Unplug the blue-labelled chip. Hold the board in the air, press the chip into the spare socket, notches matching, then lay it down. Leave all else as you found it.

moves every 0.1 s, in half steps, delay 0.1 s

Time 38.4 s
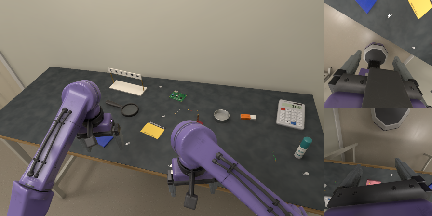C544 R506643313501600500400501497094e560627262 L440638349500600500600500502094e409625283

hold
R500496500 L500496500e500496500
R500488500e500488500 L500488500e500488500
R500476500e500476500 L500476500e500476500
R500460500e500462500 L500460500e500462500
R500446500e498448500 L500446500e503456505
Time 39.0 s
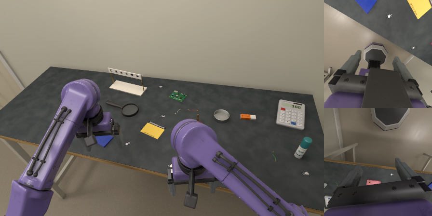C544 R506642313501600500400501497094e560625262 L440637349500600500600500502094e409623283

R500434500e494438497 L500434500e510458512
R500432498e494436497 L500432500e510458514
R500432500e494436497 L500432500e508456512
R498438500e498438498 L500436500e503448505
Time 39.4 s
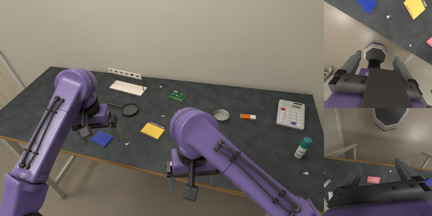C544 R506632313501600500400501497094e560616261 L440627349500600500600500502094e410617285

R498440500e498440500 L500440500e502442502
R498442500e500440500 L500440500e500440500
R500440500e500442500 L500440500e498440500
R500440500e500442500 L500440500e500440500
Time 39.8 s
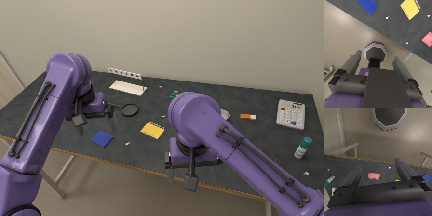C544 R506622313501600500400501497094e559607261 L440617349500600500600500502094e410608285

R500442500e500442500 L498442502e500440500
R500442500e500442500 L500442500e500440498
R500442500e500442500 L500440500e500442500
R500440500e500442500 L500440500e500442500
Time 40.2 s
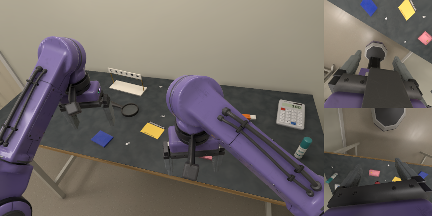C544 R506613313501600500400501497094e559597261 L440608349500600500600500502094e410599285

R500442498e500442500 L500440500e500442500
R500442500e502442500 L500442500e498440498
R500444500e502442500 L500444500e498438498
R500448500e504446503 L500448500e495432493
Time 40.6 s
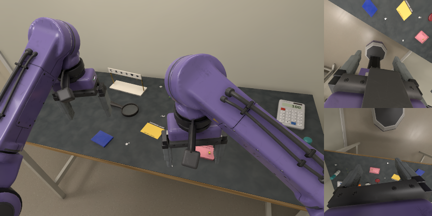C544 R506604313501600500400501497094e560588261 L440599349500600500600500502094e410589285

R500456500e507452503 L500456500e490428486
R500470500e507466503 L500470500e490444488
Le493468493
R500494500
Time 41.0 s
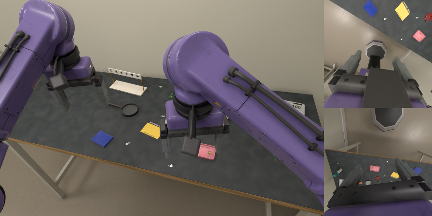C544 R506596313501600500400501497094e560580262 L440591349500600500600500502094e409579284

hold
hold
hold
hold
B504500497
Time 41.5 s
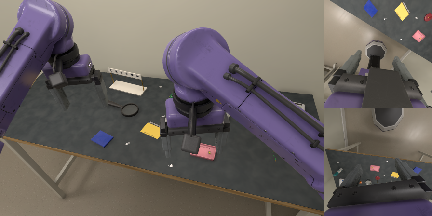C544 R506596313501600500400501497094e560579262 L440591349500600500600500502094e409577283

B514500490
B526500481
B538499472
R502504509 B548498464
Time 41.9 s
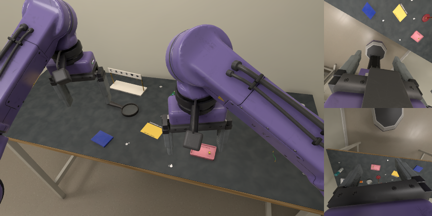C544 R508595315501600501400501500094e561579264 L443590353500600501600500500094e410577289

L503502505 B557498457
B563497454
R502500500 B568497450
B571497448
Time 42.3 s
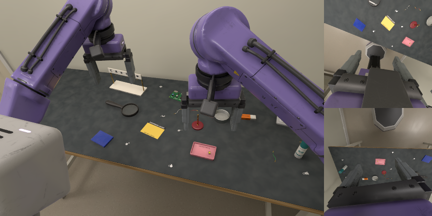C544 R519596330501600500401501511094e566579273 L459590376500600500599500488094e419577315

B572497449
B570497448
B566497451
L501498496 B560497456
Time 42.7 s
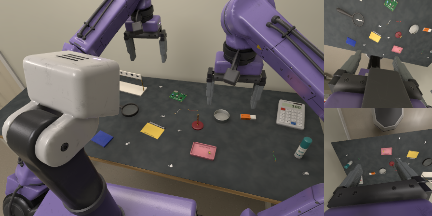C544 R536596349501600500403501525094e574579284 L483591402500600500597500474094e434577348

B552498462
B542498470
B531499478
B519499487
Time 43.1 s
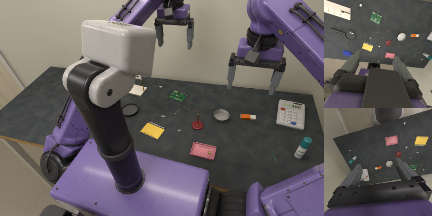C544 R551596360500600500407500536094e581579292 L504591419500600500593500463094e449578370

R495496495 L495496495
hold
hold
hold
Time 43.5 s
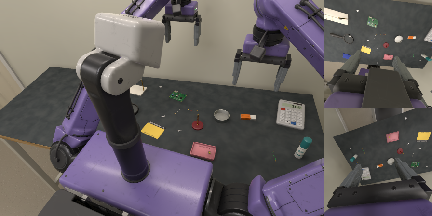C544 R553596363501600500408501538094e582579294 L508591423500600500592500461094e453577375

hold
R493512517491512504484 L499520514500510500486 B500500500
R478524530482526509500 L493540525500522500500
R462536548472544517500 L488568540500540500500
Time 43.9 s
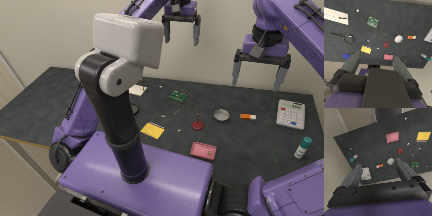C544 R553596363500600500408500539086e582579294 L508591423500600500592500461085e452577375

R453546562465556524500 L483586556500556500500
R451548566461564531500e473488576 L484594562500566500500
R453546566461568535500e482500574 L486594561500572500500
R451542562464570540500e496512564 L489588555500572500500
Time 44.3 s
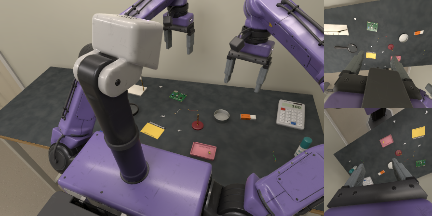C544 R547602371487598484421500562078e577575304 L506603430500600500579500439080e447575377

R451538562467570543500e507522550 L489584549500572500500
R451536562472570548500 L489580549500572498500
R453532564478572551500 L489580549502572498500
R457532565482572552500 L489578549502572498500
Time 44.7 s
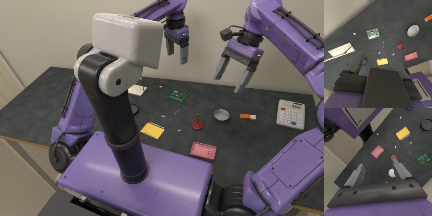C544 R539609380459588476450501586078e577577313 L504617438500600499549499413080e444578382

R459530567488572553500 L489578547502572500500
R460530570492572553500 L489580545500572500500
R459530574498572555500 L489584545500572500500
R461530576504572556500 L490590541500572500500
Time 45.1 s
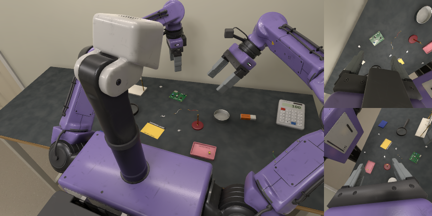C544 R531614391430570490486500599078e582583313 L502629446500600500512500401080e441582389

R462532580510572555500 L491596535500572500500
R464532583514572554500e547552468 L493604527502572500500
R467534585518570552500 L494612521502570500500
R470534582520564545500 L495608513502558500500e481538533
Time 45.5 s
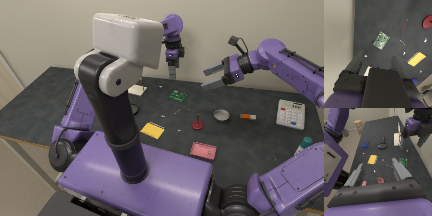C544 R525619403414546522525500597078e588589309 L500644452500600499473499404080e440588395

R475532575519556536500 L497598507500544500500
R480528561517546528500 L500578502500526498500
R485522546513534519500 L500558500
R491514527510522512500 L500534500
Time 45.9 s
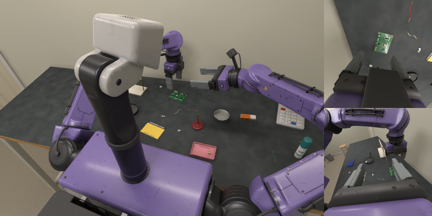C544 R520624415418524552554500584078e594598309 L500661454499600500447499415080e437594399

L500516500500502500500
R499502504
L500500500
R500498500500500500500
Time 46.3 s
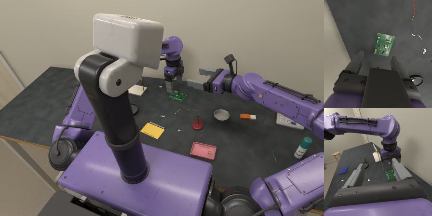C544 R519626419422517560561500579078e596603310 L500665454500600500445500416080e437595400

hold
hold
R498500500
hold
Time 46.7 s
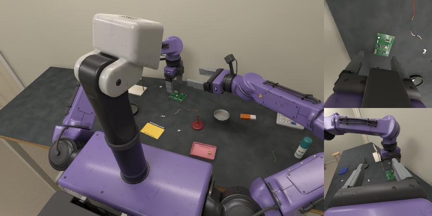C544 R519626419422517560561500579078e596603310 L500665454500600500445500416080e437595400

L498500500500500500497
L491512496500500500497
L483524493
L479540492
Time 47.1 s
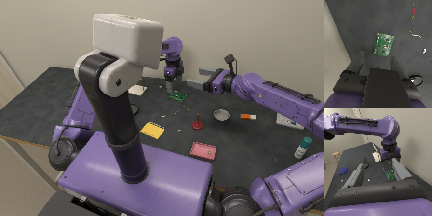C544 R518626419422517560561500579078e596603310 L499666454500600500445500416077e437595400

L479548492
L487544495
L493534497
L498520500
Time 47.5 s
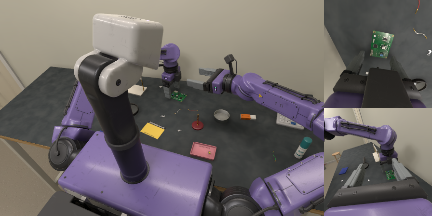C544 R518626419422517560561500579078e596603310 L497673453500600500445500416077e434595401

hold
hold
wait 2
L500502500
L500506500
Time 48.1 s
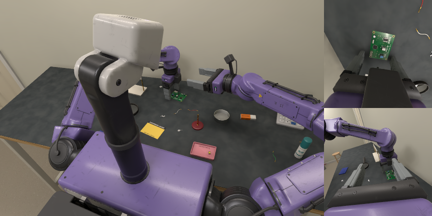C544 R518626419422517560561500579078e596603310 L496674453500600500445500416077e434596402

L500512500
L500514500
L500516498
L500500500
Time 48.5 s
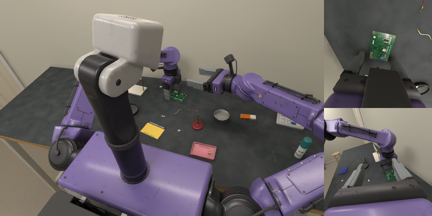C544 R518626419422517560561500579078e596603310 L497675453500600500445500416077e434596402

hold
hold
hold
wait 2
L500500498500500500460
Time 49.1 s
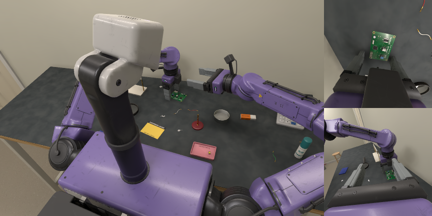C544 R518626419422517560561500579078e596603310 L497675453500600500445500416077e434596402

L498500498500500500460
L498500498500502500460
L498500500500502500490
L500500500500500500490
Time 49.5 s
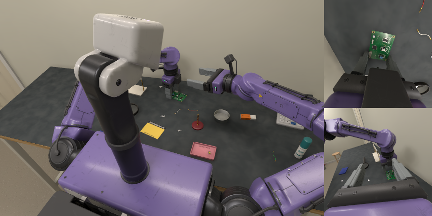C544 R518626419422517560561500579078e596603310 L496675452500600500445500417054e434596402

L500500500500500500490
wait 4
R498498500 L500476500500498500500
R496498497 L498450498
L500410498496498497500
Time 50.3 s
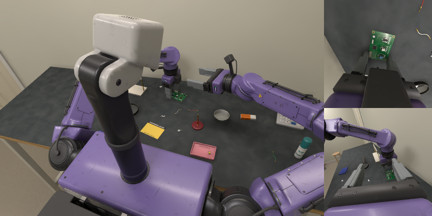C544 R518626419422517560561500579078e596603310 L496674452500600500445500417054e434596402

L501384496493500493500
L503368493487504485500
L502362488484506479500
L499364473479508473500
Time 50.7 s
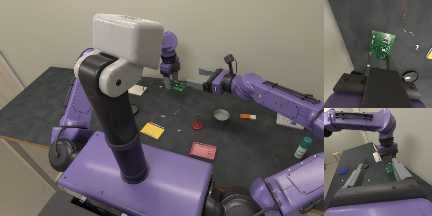C544 R518626419422517560561500579078e596602310 L497657452505600496445500417054e432591399

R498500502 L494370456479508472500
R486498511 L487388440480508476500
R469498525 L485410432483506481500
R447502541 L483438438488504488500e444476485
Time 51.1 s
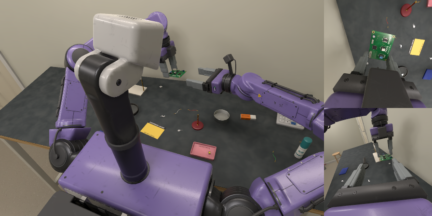C544 R517626419422517560561500579078e596602311 L496637445519597486441500419054e425586397

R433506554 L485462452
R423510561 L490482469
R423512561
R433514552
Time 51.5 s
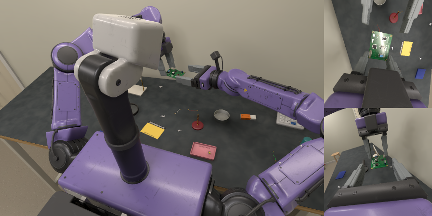C544 R507626427422518560561500579078e592602321 L494630438523596482440499420054e417582394

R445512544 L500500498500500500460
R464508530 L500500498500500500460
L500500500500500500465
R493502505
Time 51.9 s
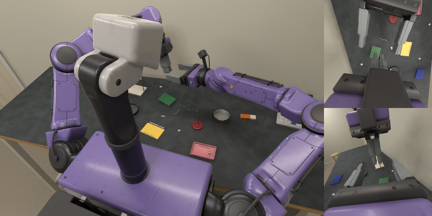C544 R498628434422517560561500579078e586603331 L494630437522596482440499420000e416582394

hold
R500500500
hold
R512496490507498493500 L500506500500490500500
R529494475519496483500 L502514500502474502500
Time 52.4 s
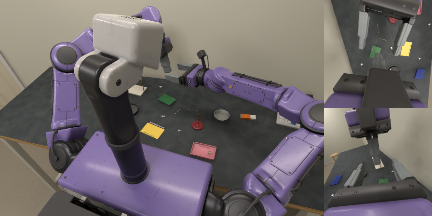C544 R498628434422517560561500579078e586604332 L494630437522596482440499420000e416582394

R551488459536492470500 L504522501503452505500
R563486447553488459500 L504528501503432507540
R567484446563484449500 L504532503505420507540
R563486449567484446500 L503534505503414507540
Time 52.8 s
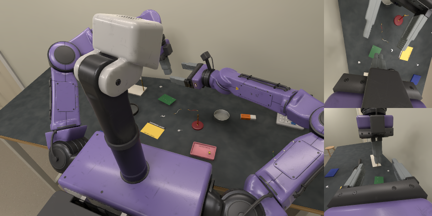C544 R504627430422517561557480579078e590604326 L494633438524596487458499409015e416580392

R555486456570484442500 L501532504503412507540
R548490460570484444500 L499530504500412508500
R543490466570484442500 L500528502500410508500
R541492469570484444500 L500528502498410508500
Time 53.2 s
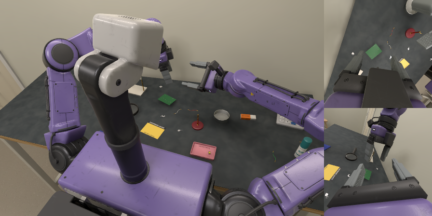C544 R513625422422517561538437567078e596606315 L495638438523597500504499400080e417574386

R536494472570484444500 L500528502498410508500
R531494475570484444500 L498528502497412507500
R528494479570484444500 L498526502497412507500
R524492480570484444500 L498526500495412507500e557492468
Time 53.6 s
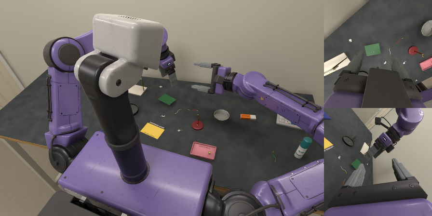C544 R519624418422517561510408538078e599611309 L495643438516598508551499414080e425570379

R522494482568484444500 L498524500495412507500e558498473
R521494484570484444500 L498526498493412505500
R519496485570484444500 L498526498493412505500
R517496487570484444500 L501528496493410503500
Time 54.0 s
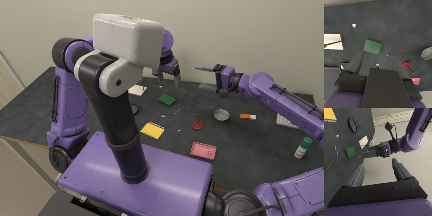C544 R523623415422517560478402500078e601615305 L494647438507599511586499448080e434569374

R515498487570484444500 L501528496493410503500
R512498488570484444500 L501528496491410502500
R512498490570484444500e506528491 L501528496492412500500e539516497
R510498492570484444500e505526493 L501528496492412498500e525516509
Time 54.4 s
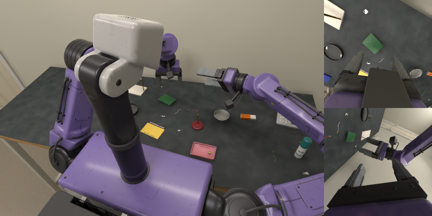C544 R526622413422517560453421461078e602619303 L494652438501600509600500495080e443570371

R507498493570486444500e503526494 L503530496492412498500e519514510
R505498495570486444500 L503532494493412497500e511514516
R505498497565486447500 L503532494493418497500e510514514
R502500498558488454500 L503530494494428497500e508512510
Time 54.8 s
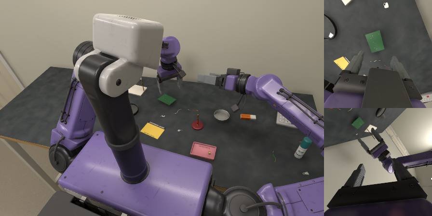C544 R527622411422517560439459432078e603623301 L495656437498600504591500543080e447573373

R502500500546490464500 L503526496494442497500e506510509
R500500500534492474500 L502520498496456497500e498506512
R500500498522496482500 L502514498498472498500e493502513
hold
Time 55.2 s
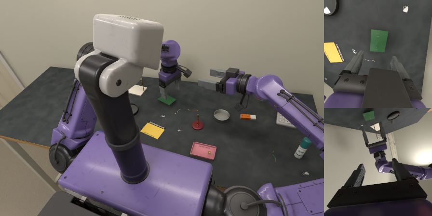C544 R528622411422517560438494422078e603625302 L495661436499600500570500572080e448575374

hold
hold
hold
L500516498498500502492
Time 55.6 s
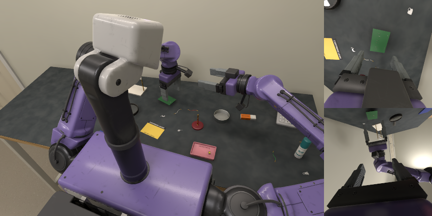C544 R528622411422517561439501421078e603625301 L495662436500600500565500576080e447575376

L500532498493500503500
L501550496491500506500
L501556496490500508500
L501552496493500507500
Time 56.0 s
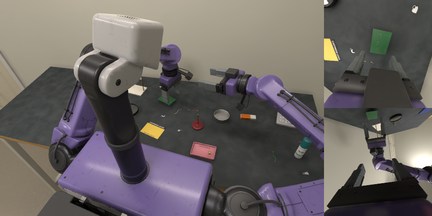C544 R528622411422517561439500421078e603625301 L496667436498600497565504576072e448577378

L501542496
L498528498
R498498500 L500518498
hold
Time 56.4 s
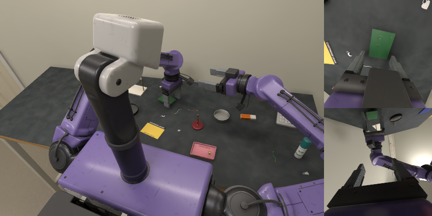C544 R528622411422517561439500421078e603625301 L496673436496600494565507576072e451580380

hold
hold
R500500500
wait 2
L498500502500500500460
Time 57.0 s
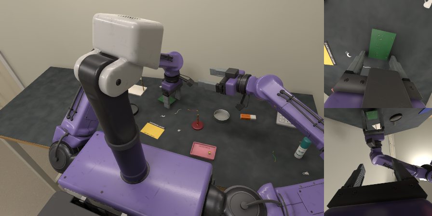C544 R528622411422517561439500421078e603625301 L496674435496600494565507576072e451581381

L498500500500500500460
L498500500500500500460
L500500500500500500490
L500500500500500500490
L500500500500500500490
L500500500
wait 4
L500476500
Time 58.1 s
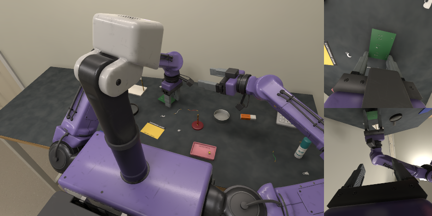C544 R528622411422517561439500421078e603625301 L496674435496600494565507576054e451581381

L500454500500504500500
L500436500500524498500
L498434500500546500500
L498440502500568500500
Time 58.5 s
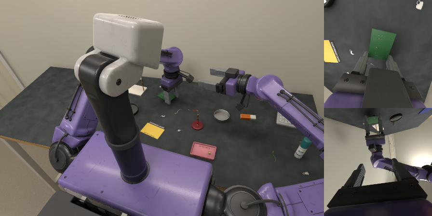C544 R528622411422517561439500421078e603625301 L496667435496600495569507572054e450579379

L500450502502578500500
L499458504502584498500
L500462502502586498500
L500464500500586498500
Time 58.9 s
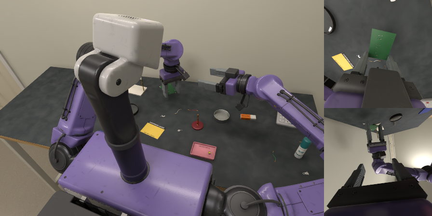C544 R528622411422517561439500421078e603625301 L496659436494600498593506537054e446576379

L500466500500586500500
L500468502500586498500e462496515
L500468502500586498500e460498517
L500468502500586498500e458498518
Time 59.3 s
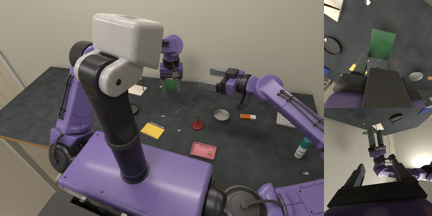C544 R528622411422517561439500421078e603625301 L496654436495600501599505490054e441575380

L500468502500586498500e462500517
L500470502500586498500e462502519
L502470500500584498500
L500470500500584498500
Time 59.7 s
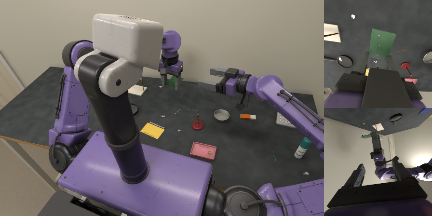C544 R528622411422517561439500421078e603625301 L496649436497600503584504446054e434574383

L500470502500586498500
L500470502498586498500
L500470502498586498500
L498470502498586498500
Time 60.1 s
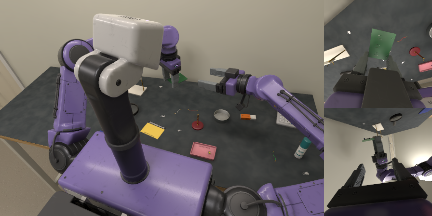C544 R528622411422517561439500421078e603625301 L496644436500600504550503414054e429575386

R498500502 L498468502498586498500e469518525
R486502511 L498466502498586498500e472520527
R469506525 L496466501498586500500
R449512541 L495466503498586500500
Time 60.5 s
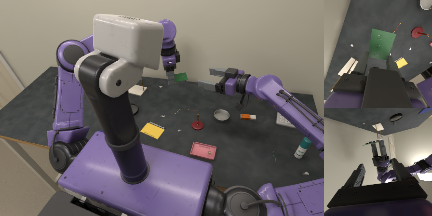C544 R527622412422517561439500421078e603625302 L495639437503600502505502400054e424578390

R435516551500498500500 L493466505498584500500
R435514553 L491464506498578500500
R440512546 L491468506498568500500
R454510536 L491472504498554500500
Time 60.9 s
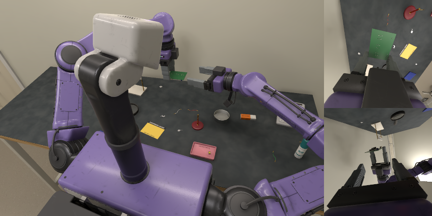C544 R517624419422517560439500420078e601624312 L494634437503600500460501408054e421581393

R467506524 L493478503498542500500
R481504515 L494486501
hold
L498498502500504500500
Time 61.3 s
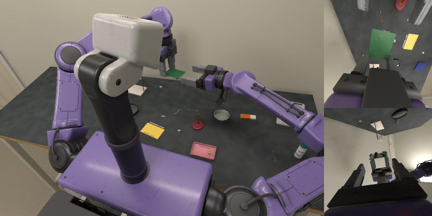C544 R512625423422517560439500420078e598623318 L493630438503600498441500419054e421582394

L500498500
hold
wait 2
R484504511
R467510524
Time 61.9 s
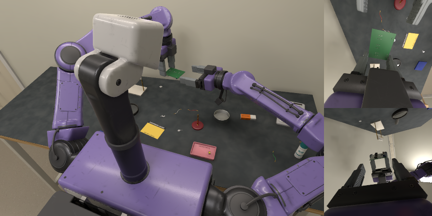C544 R512625423422517560439500421078e598622319 L493630438503600498440500420054e421582394

R445516542
R433518554
R435516553
R445512542
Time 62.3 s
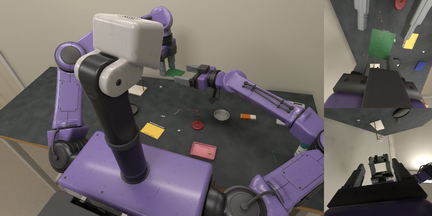C544 R505627429422517560440500420078e595622326 L493630438503600498440500420054e421582394

R462508529
R474506519
hold
hold
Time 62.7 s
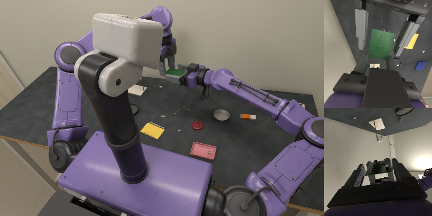C544 R497629434422517560440500420078e590621334 L493630438503600498440500420054e421582394

R498500502
hold
hold
R500498500500500500460
R500498500500500500460
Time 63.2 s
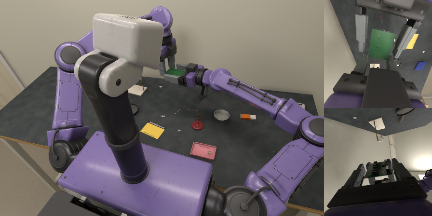C544 R497629435422517560439500421078e590620335 L493630438503600498440500420054e421582394

R500500500500500500460 L500500500
R500500500500500500490
R500500500500500500490
R500500500500500500490
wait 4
L500498500500500500512
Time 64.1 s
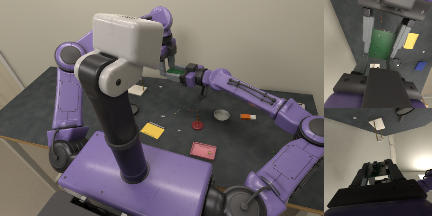C544 R496629435422517560439500420055e590620335 L493630438503600498440500420054e421582394

L500494500
L498476500
R500500500498502502500 L498454500
R500498500490502508500 L498436502
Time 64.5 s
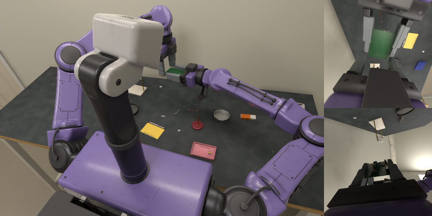C544 R497629435422517560439500421055e590620335 L493628438503600498440500420066e421582394

R500498498479506516500 L498432502e516492491
R500498500464508530500 L498450502498502498500e509498496
R500498500450512539500 L497472504495502495500
R500500500438514549500 L497492504494502491500
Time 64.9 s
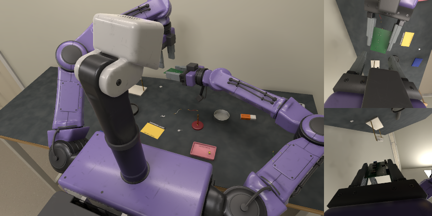C544 R497629435422517560438484423055e589619334 L493619438504600498440501420066e423580392

R500498500430516556500 L497500506490500488500
R500500500425516561500 L497502504490500486500
R500500500423516563500 L497502504489500486500
R500500500423518563500 L497502504489500486500
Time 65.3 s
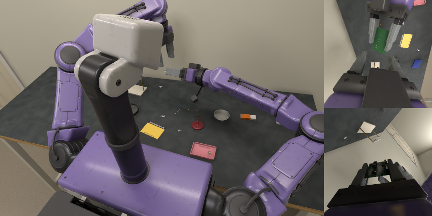C544 R496629435422517560443440444054e589616334 L492618439510599493440501420066e421582394

R500500500421518562500 L499500506489502486500
R500498500421518562500 L499500506489502486500
R500498500423516563500 L499500506490502488500
R500498500423516563500 L497502504490500488500
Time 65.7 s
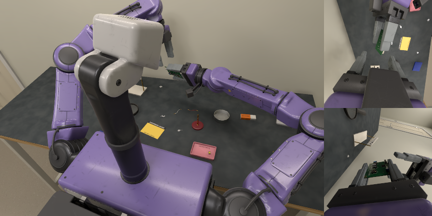C544 R497629435422517560466407483054e588612334 L492619440518598487439500421066e419583395

R500500500423518563500 L497502504492500490500
R500500500423518563500
R500498500423518563500
R500500500423518563500
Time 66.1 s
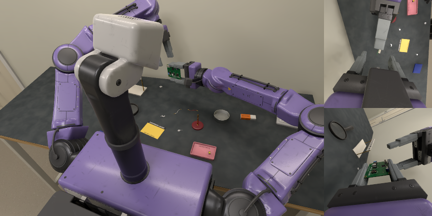C544 R496629435422517560500404527054e587609334 L491619440523596483439500421066e417585397

R500498500423516563500
R500500500423516563500
R500498500423516561500
R500498500421518560500
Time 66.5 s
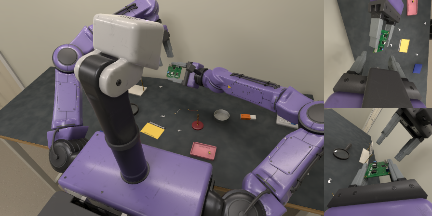C544 R497629435422517560533429563054e586606333 L492619440523596483439500421066e417585397

R500498500423518561500
R500498500428516555500
R500500500438514549500
R502500500452510540500
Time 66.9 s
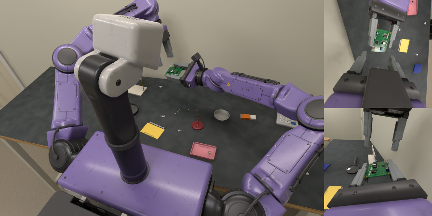C544 R497629435422517560555474579055e584601333 L491619440523596483439500421066e417585397

R500500500464508528500
R500498500481506517500
R500498500490502508500
hold
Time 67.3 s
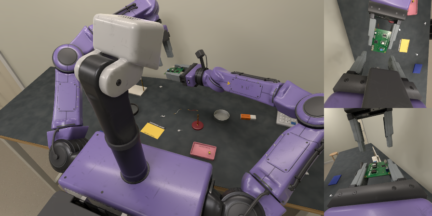C544 R497628435422517560561499579055e583599333 L492619440523596483439500421066e417585397

hold
R500500500500500500500
hold
L500500498496488501460
L501504494491466506460
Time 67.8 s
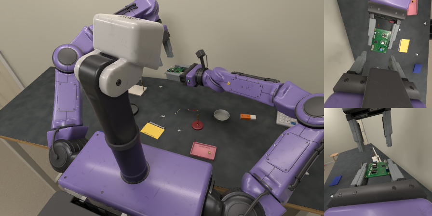C544 R497629435422517560561500579055e583599333 L492619440523596483439500421066e417585397

L503508493484436511462
L504512489479410516500
L505514487476392520500
L503516484471380523500e503472476
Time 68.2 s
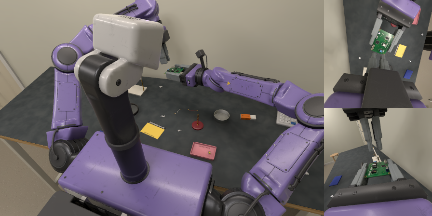C544 R497629435422517560561500579055e583599333 L492620440523596482462492408013e417583395

L503516486471376525500e507474475
L503516486471374525500
L502514488473384521500
L502514488476398520500
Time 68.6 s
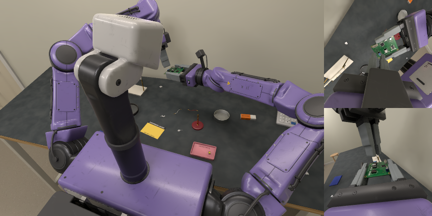C544 R497629435422517560561500579055e583599333 L493623437523596482529476407013e418579391

L502510490481422515500
L501508494486446510500
L501504496493468505500
hold
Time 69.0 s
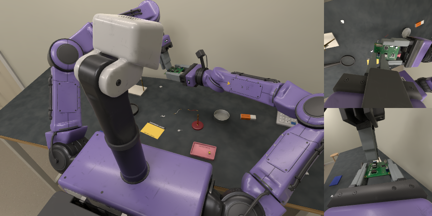C544 R497629435422517560561500579055e583599333 L493625436523596482570471435013e420575387

L500500498498494502500
hold
hold
L500500500500500500500
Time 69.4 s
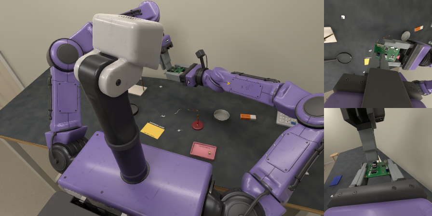C544 R497628435422517560561500579055e583599333 L493625435523596482575471441013e420575387

L500500500
L500502498
L503506496500498502500
L505510497
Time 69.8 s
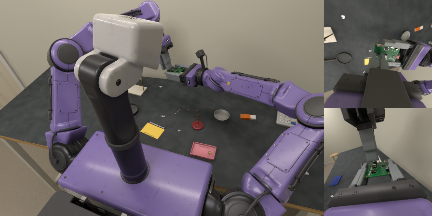C544 R497629435422517560561500579055e583599333 L493625435523596482575471441013e420575387

L505514497
L505512497500500500500
hold
hold
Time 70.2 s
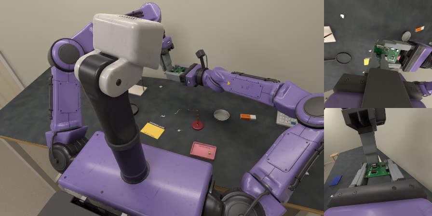C544 R497629435422517560561500579055e583599333 L494627435522596482576471442013e421575387

L500500500
hold
hold
L500500500500500500487
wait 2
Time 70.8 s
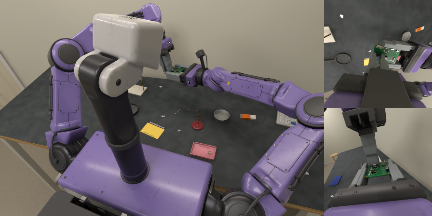C544 R497629435422517560561500579055e583599333 L494627435522596482576471441007e421575387

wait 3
L500496500
L498492502
L498488502
L497486504
L497482504
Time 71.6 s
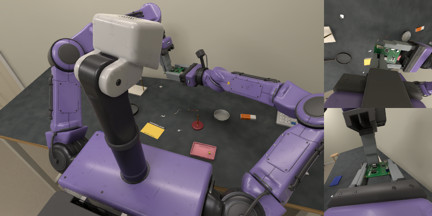C544 R497628435422517560561500579055e583599333 L494627435522596482576471441007e421575387

L497480504
L503482494
L514482489
L529480477
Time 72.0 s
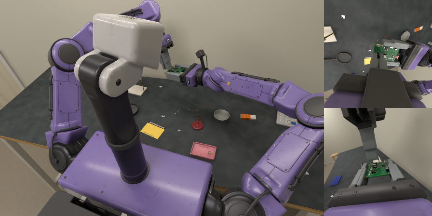C544 R497629435422517560561500579055e583599333 L494624435523596482576471442007e421575387

L539482469
L541488467
L536496470
L527502479
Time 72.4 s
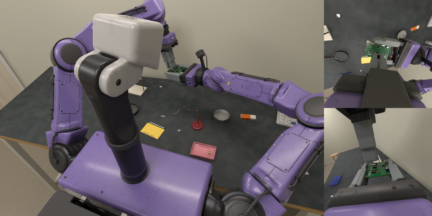C544 R497629435422517560561500579055e583599333 L499621431522596482576471441006e424574385

L517506487
L507508493
L503508496
hold
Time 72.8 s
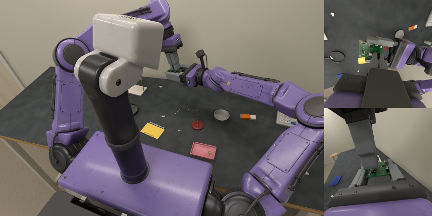C544 R497629435422517560561500579055e583599333 L502622429522596482576471441006e426573384

L500502498
hold
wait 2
L500502500
L500504500
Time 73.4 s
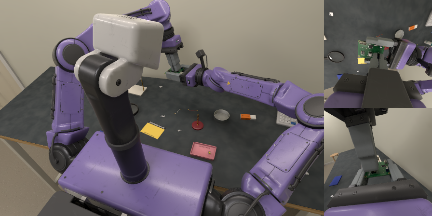C544 R497629435422517560561500579055e583599333 L502622428522596482576471441006e426573384

L500506500
L500506500
hold
L500504498
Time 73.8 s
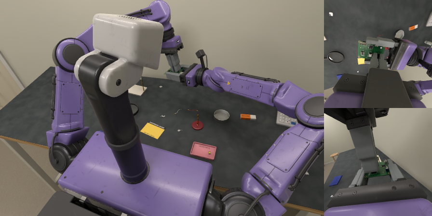C544 R497629435422517560561500579055e583599333 L502623428522596482576471441006e426573384

hold
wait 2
L502506498
L503512496
L505518497
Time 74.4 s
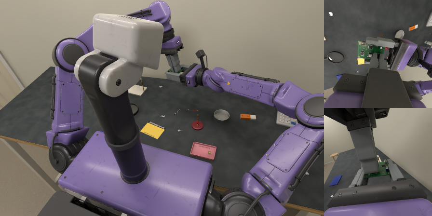C544 R497629435422517560561500579055e583599333 L503624428523596482576471442006e426573384

L505522495
L505522495
L505522495
hold
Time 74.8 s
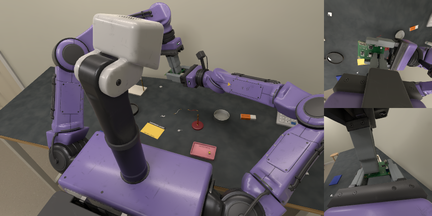C544 R497630435422517560561500579055e583600333 L503625428523596482576471442006e426573384

hold
hold
L500506498
L498498500
L498492500
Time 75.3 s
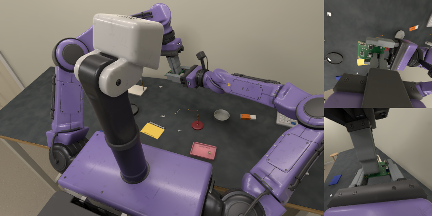C544 R497630435422517560561500579055e583600333 L503625428523596482576471442006e426573384

L496490501
L498490502
L498492502
hold
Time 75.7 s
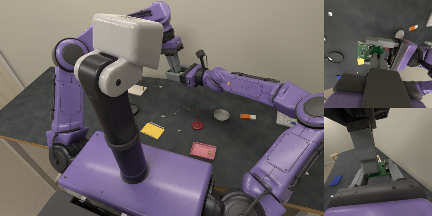C544 R497628435422517560561500579055e583599333 L503624428523596482576471441006e426573384

hold
L500496500502500500500
hold
hold
hold
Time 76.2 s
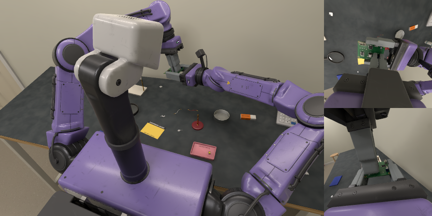C544 R497628435422517560561500579055e583599333 L502623428522596482576471441006e426573384

L500498500500500500510
L500500500500500500506
L500500500
L498498500
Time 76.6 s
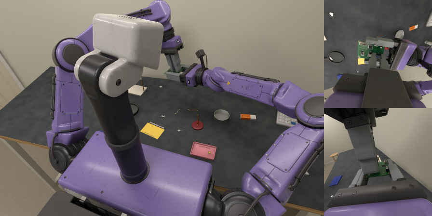C544 R497628435422517560561500579055e583599333 L502623428522596482576472441013e426573384

L495486503
L493476505500504498500
L488480512505528495500
L485492515512558488500e481518527
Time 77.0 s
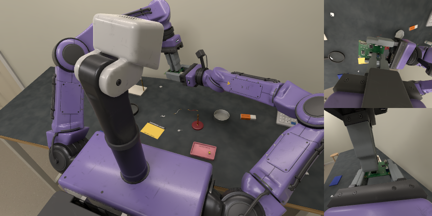C544 R497629435422517560561500579055e583599333 L502621429522596482576472441012e426573384

L479506524522592482500
L474512530527616477500
L469514533529632475500
L469514533532638473500
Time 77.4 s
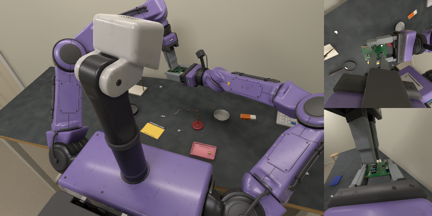C544 R497629435422517560561500579055e583599333 L499621432523596482544474414012e422576388

L469514533531634475500
L472512529529626477540
L477510524524604480540e477538532
L482510517517580485540
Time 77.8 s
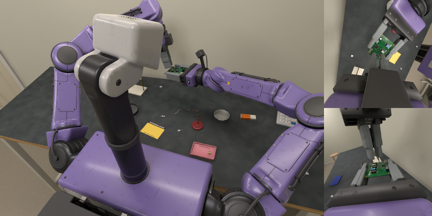C544 R497629435422517560561500579055e583599333 L494623437523596482471489405018e417583395

L494518509512548490519
L502528500
L507534493502508498500
L508530491
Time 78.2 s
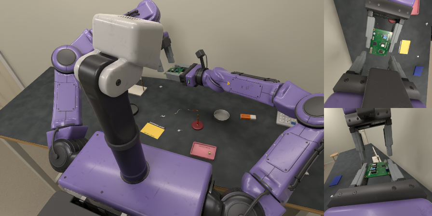C544 R497629435422517560561500579055e583599333 L492626439522596482439499421068e415587398

L505522495
L503514496
hold
hold
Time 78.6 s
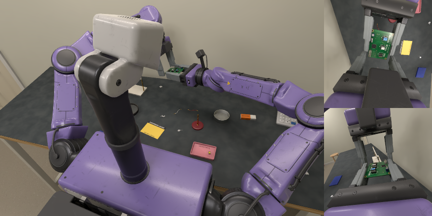C544 R497629435422517560561500579055e583599333 L493630438522596482438499421068e414588399

hold
hold
L500500500500500500460
L500500500500500500460
L500500500500500500460
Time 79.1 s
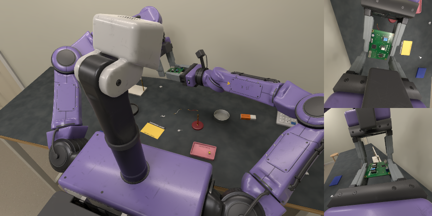C544 R497629435422517560561500579055e583599333 L493630438523596482438499421066e414588399

L500500500500500500490
L500500498500500500490
L500500498500500500490
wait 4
R500500500500502500524
hold
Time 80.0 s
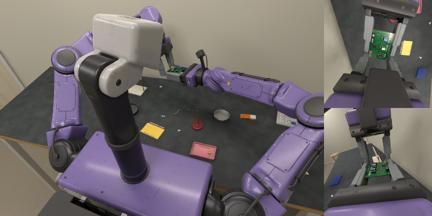C544 R497629435422517560561500579055e583599333 L494630438523596482439499421054e414588399

hold
R500500500500500500500
R502498498
R507498495
R515496487
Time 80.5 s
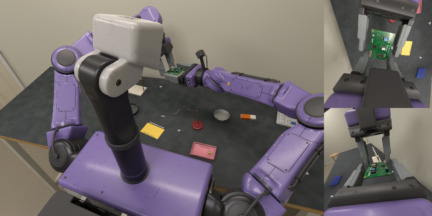C544 R497629435422517560561500579079e583599333 L494630438523596482439499421054e414588399

R527494477
R541490465
R558486452
R570486444 L501502506
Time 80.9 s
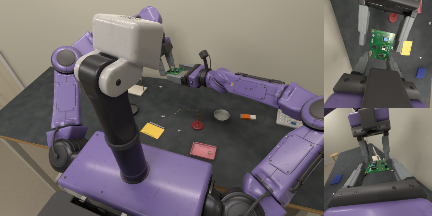C544 R500628432422517560561500579079e585598329 L494630438523596481439499421054e414588399

R577488437 L505508517
R573492441e532498421 L510522532504500503500
R565496447 L514540552507498507500
R546498462 L515564562512496512500
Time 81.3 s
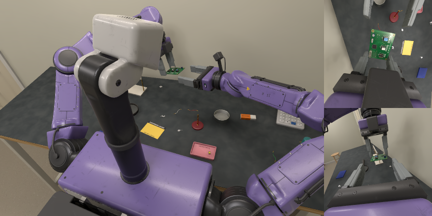C544 R512626423422517561562500579079e590596317 L494631440522596482438499421054e416589400

R527500479 L514592566517494519500
R512500492 L510614555520492524500
L502630541523490527500e536530515
L499638524522492525500
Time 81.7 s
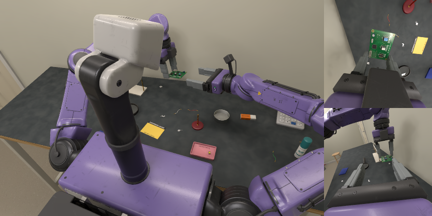C544 R518626419422517561561500579079e593597310 L496644449514598488441499420054e424593402

L495640513519494520500
L497626506514496513500
L498598502
L498568500
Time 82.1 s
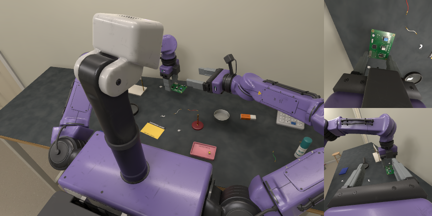C544 R518626419422517560561500579079e593596310 L496665453502600499444500417054e428598404

L498542500
L498526500
L500516500
L500508500
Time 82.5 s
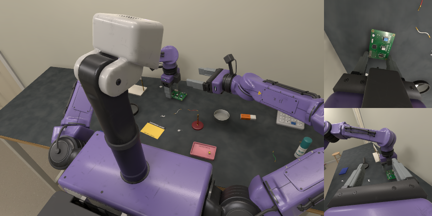C544 R518626419422517560561500579079e593596310 L496674453501600500444501417054e429601405

hold
hold
L500502500500500500518
hold
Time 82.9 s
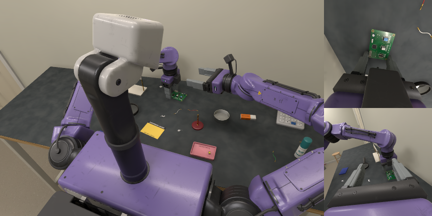C544 R518626419422517560561500579079e593596310 L496675453501600500444501417054e429601406

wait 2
L500498500
L500488500
L500470500
L500438500
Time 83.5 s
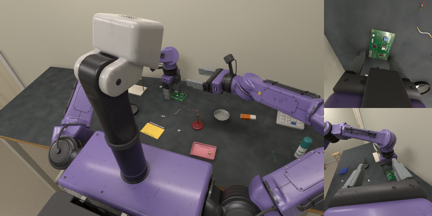C544 R518626419422517560561500579079e593596310 L496675453500600500444501417072e429601405

L500410498e494472487
L500392498
L499386494
L495388485
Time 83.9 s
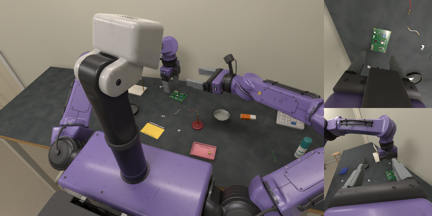C544 R518626419422517560561500579079e593597310 L496661453501600501444501417072e428597404

L494396470
L491414460
L492438458
L494464470
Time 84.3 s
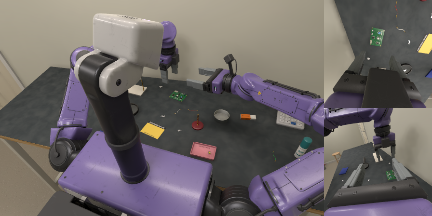C544 R518626419422517560561500579079e593597310 L495645448501600501444501417072e427590400

hold
R500500500
L500500498
hold
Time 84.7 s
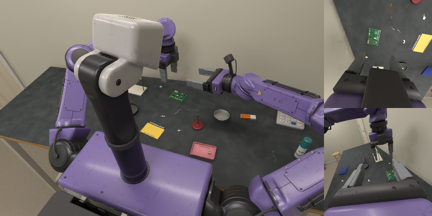C544 R518626419422517560561500579079e593597310 L494642446501600501444501417072e425587398

hold
hold
hold
hold
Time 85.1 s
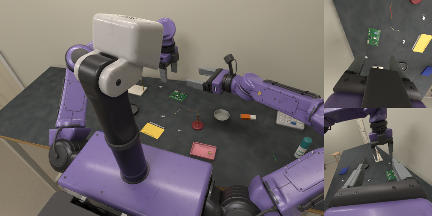C544 R518626419422517560561500579079e593596310 L495642445501600501444501417072e425587398

hold
hold
hold
hold
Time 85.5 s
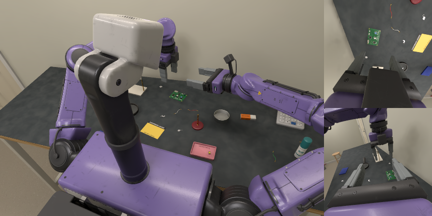C544 R518626419422517560561500579079e593596310 L495642445501600500444501417072e425587398

done
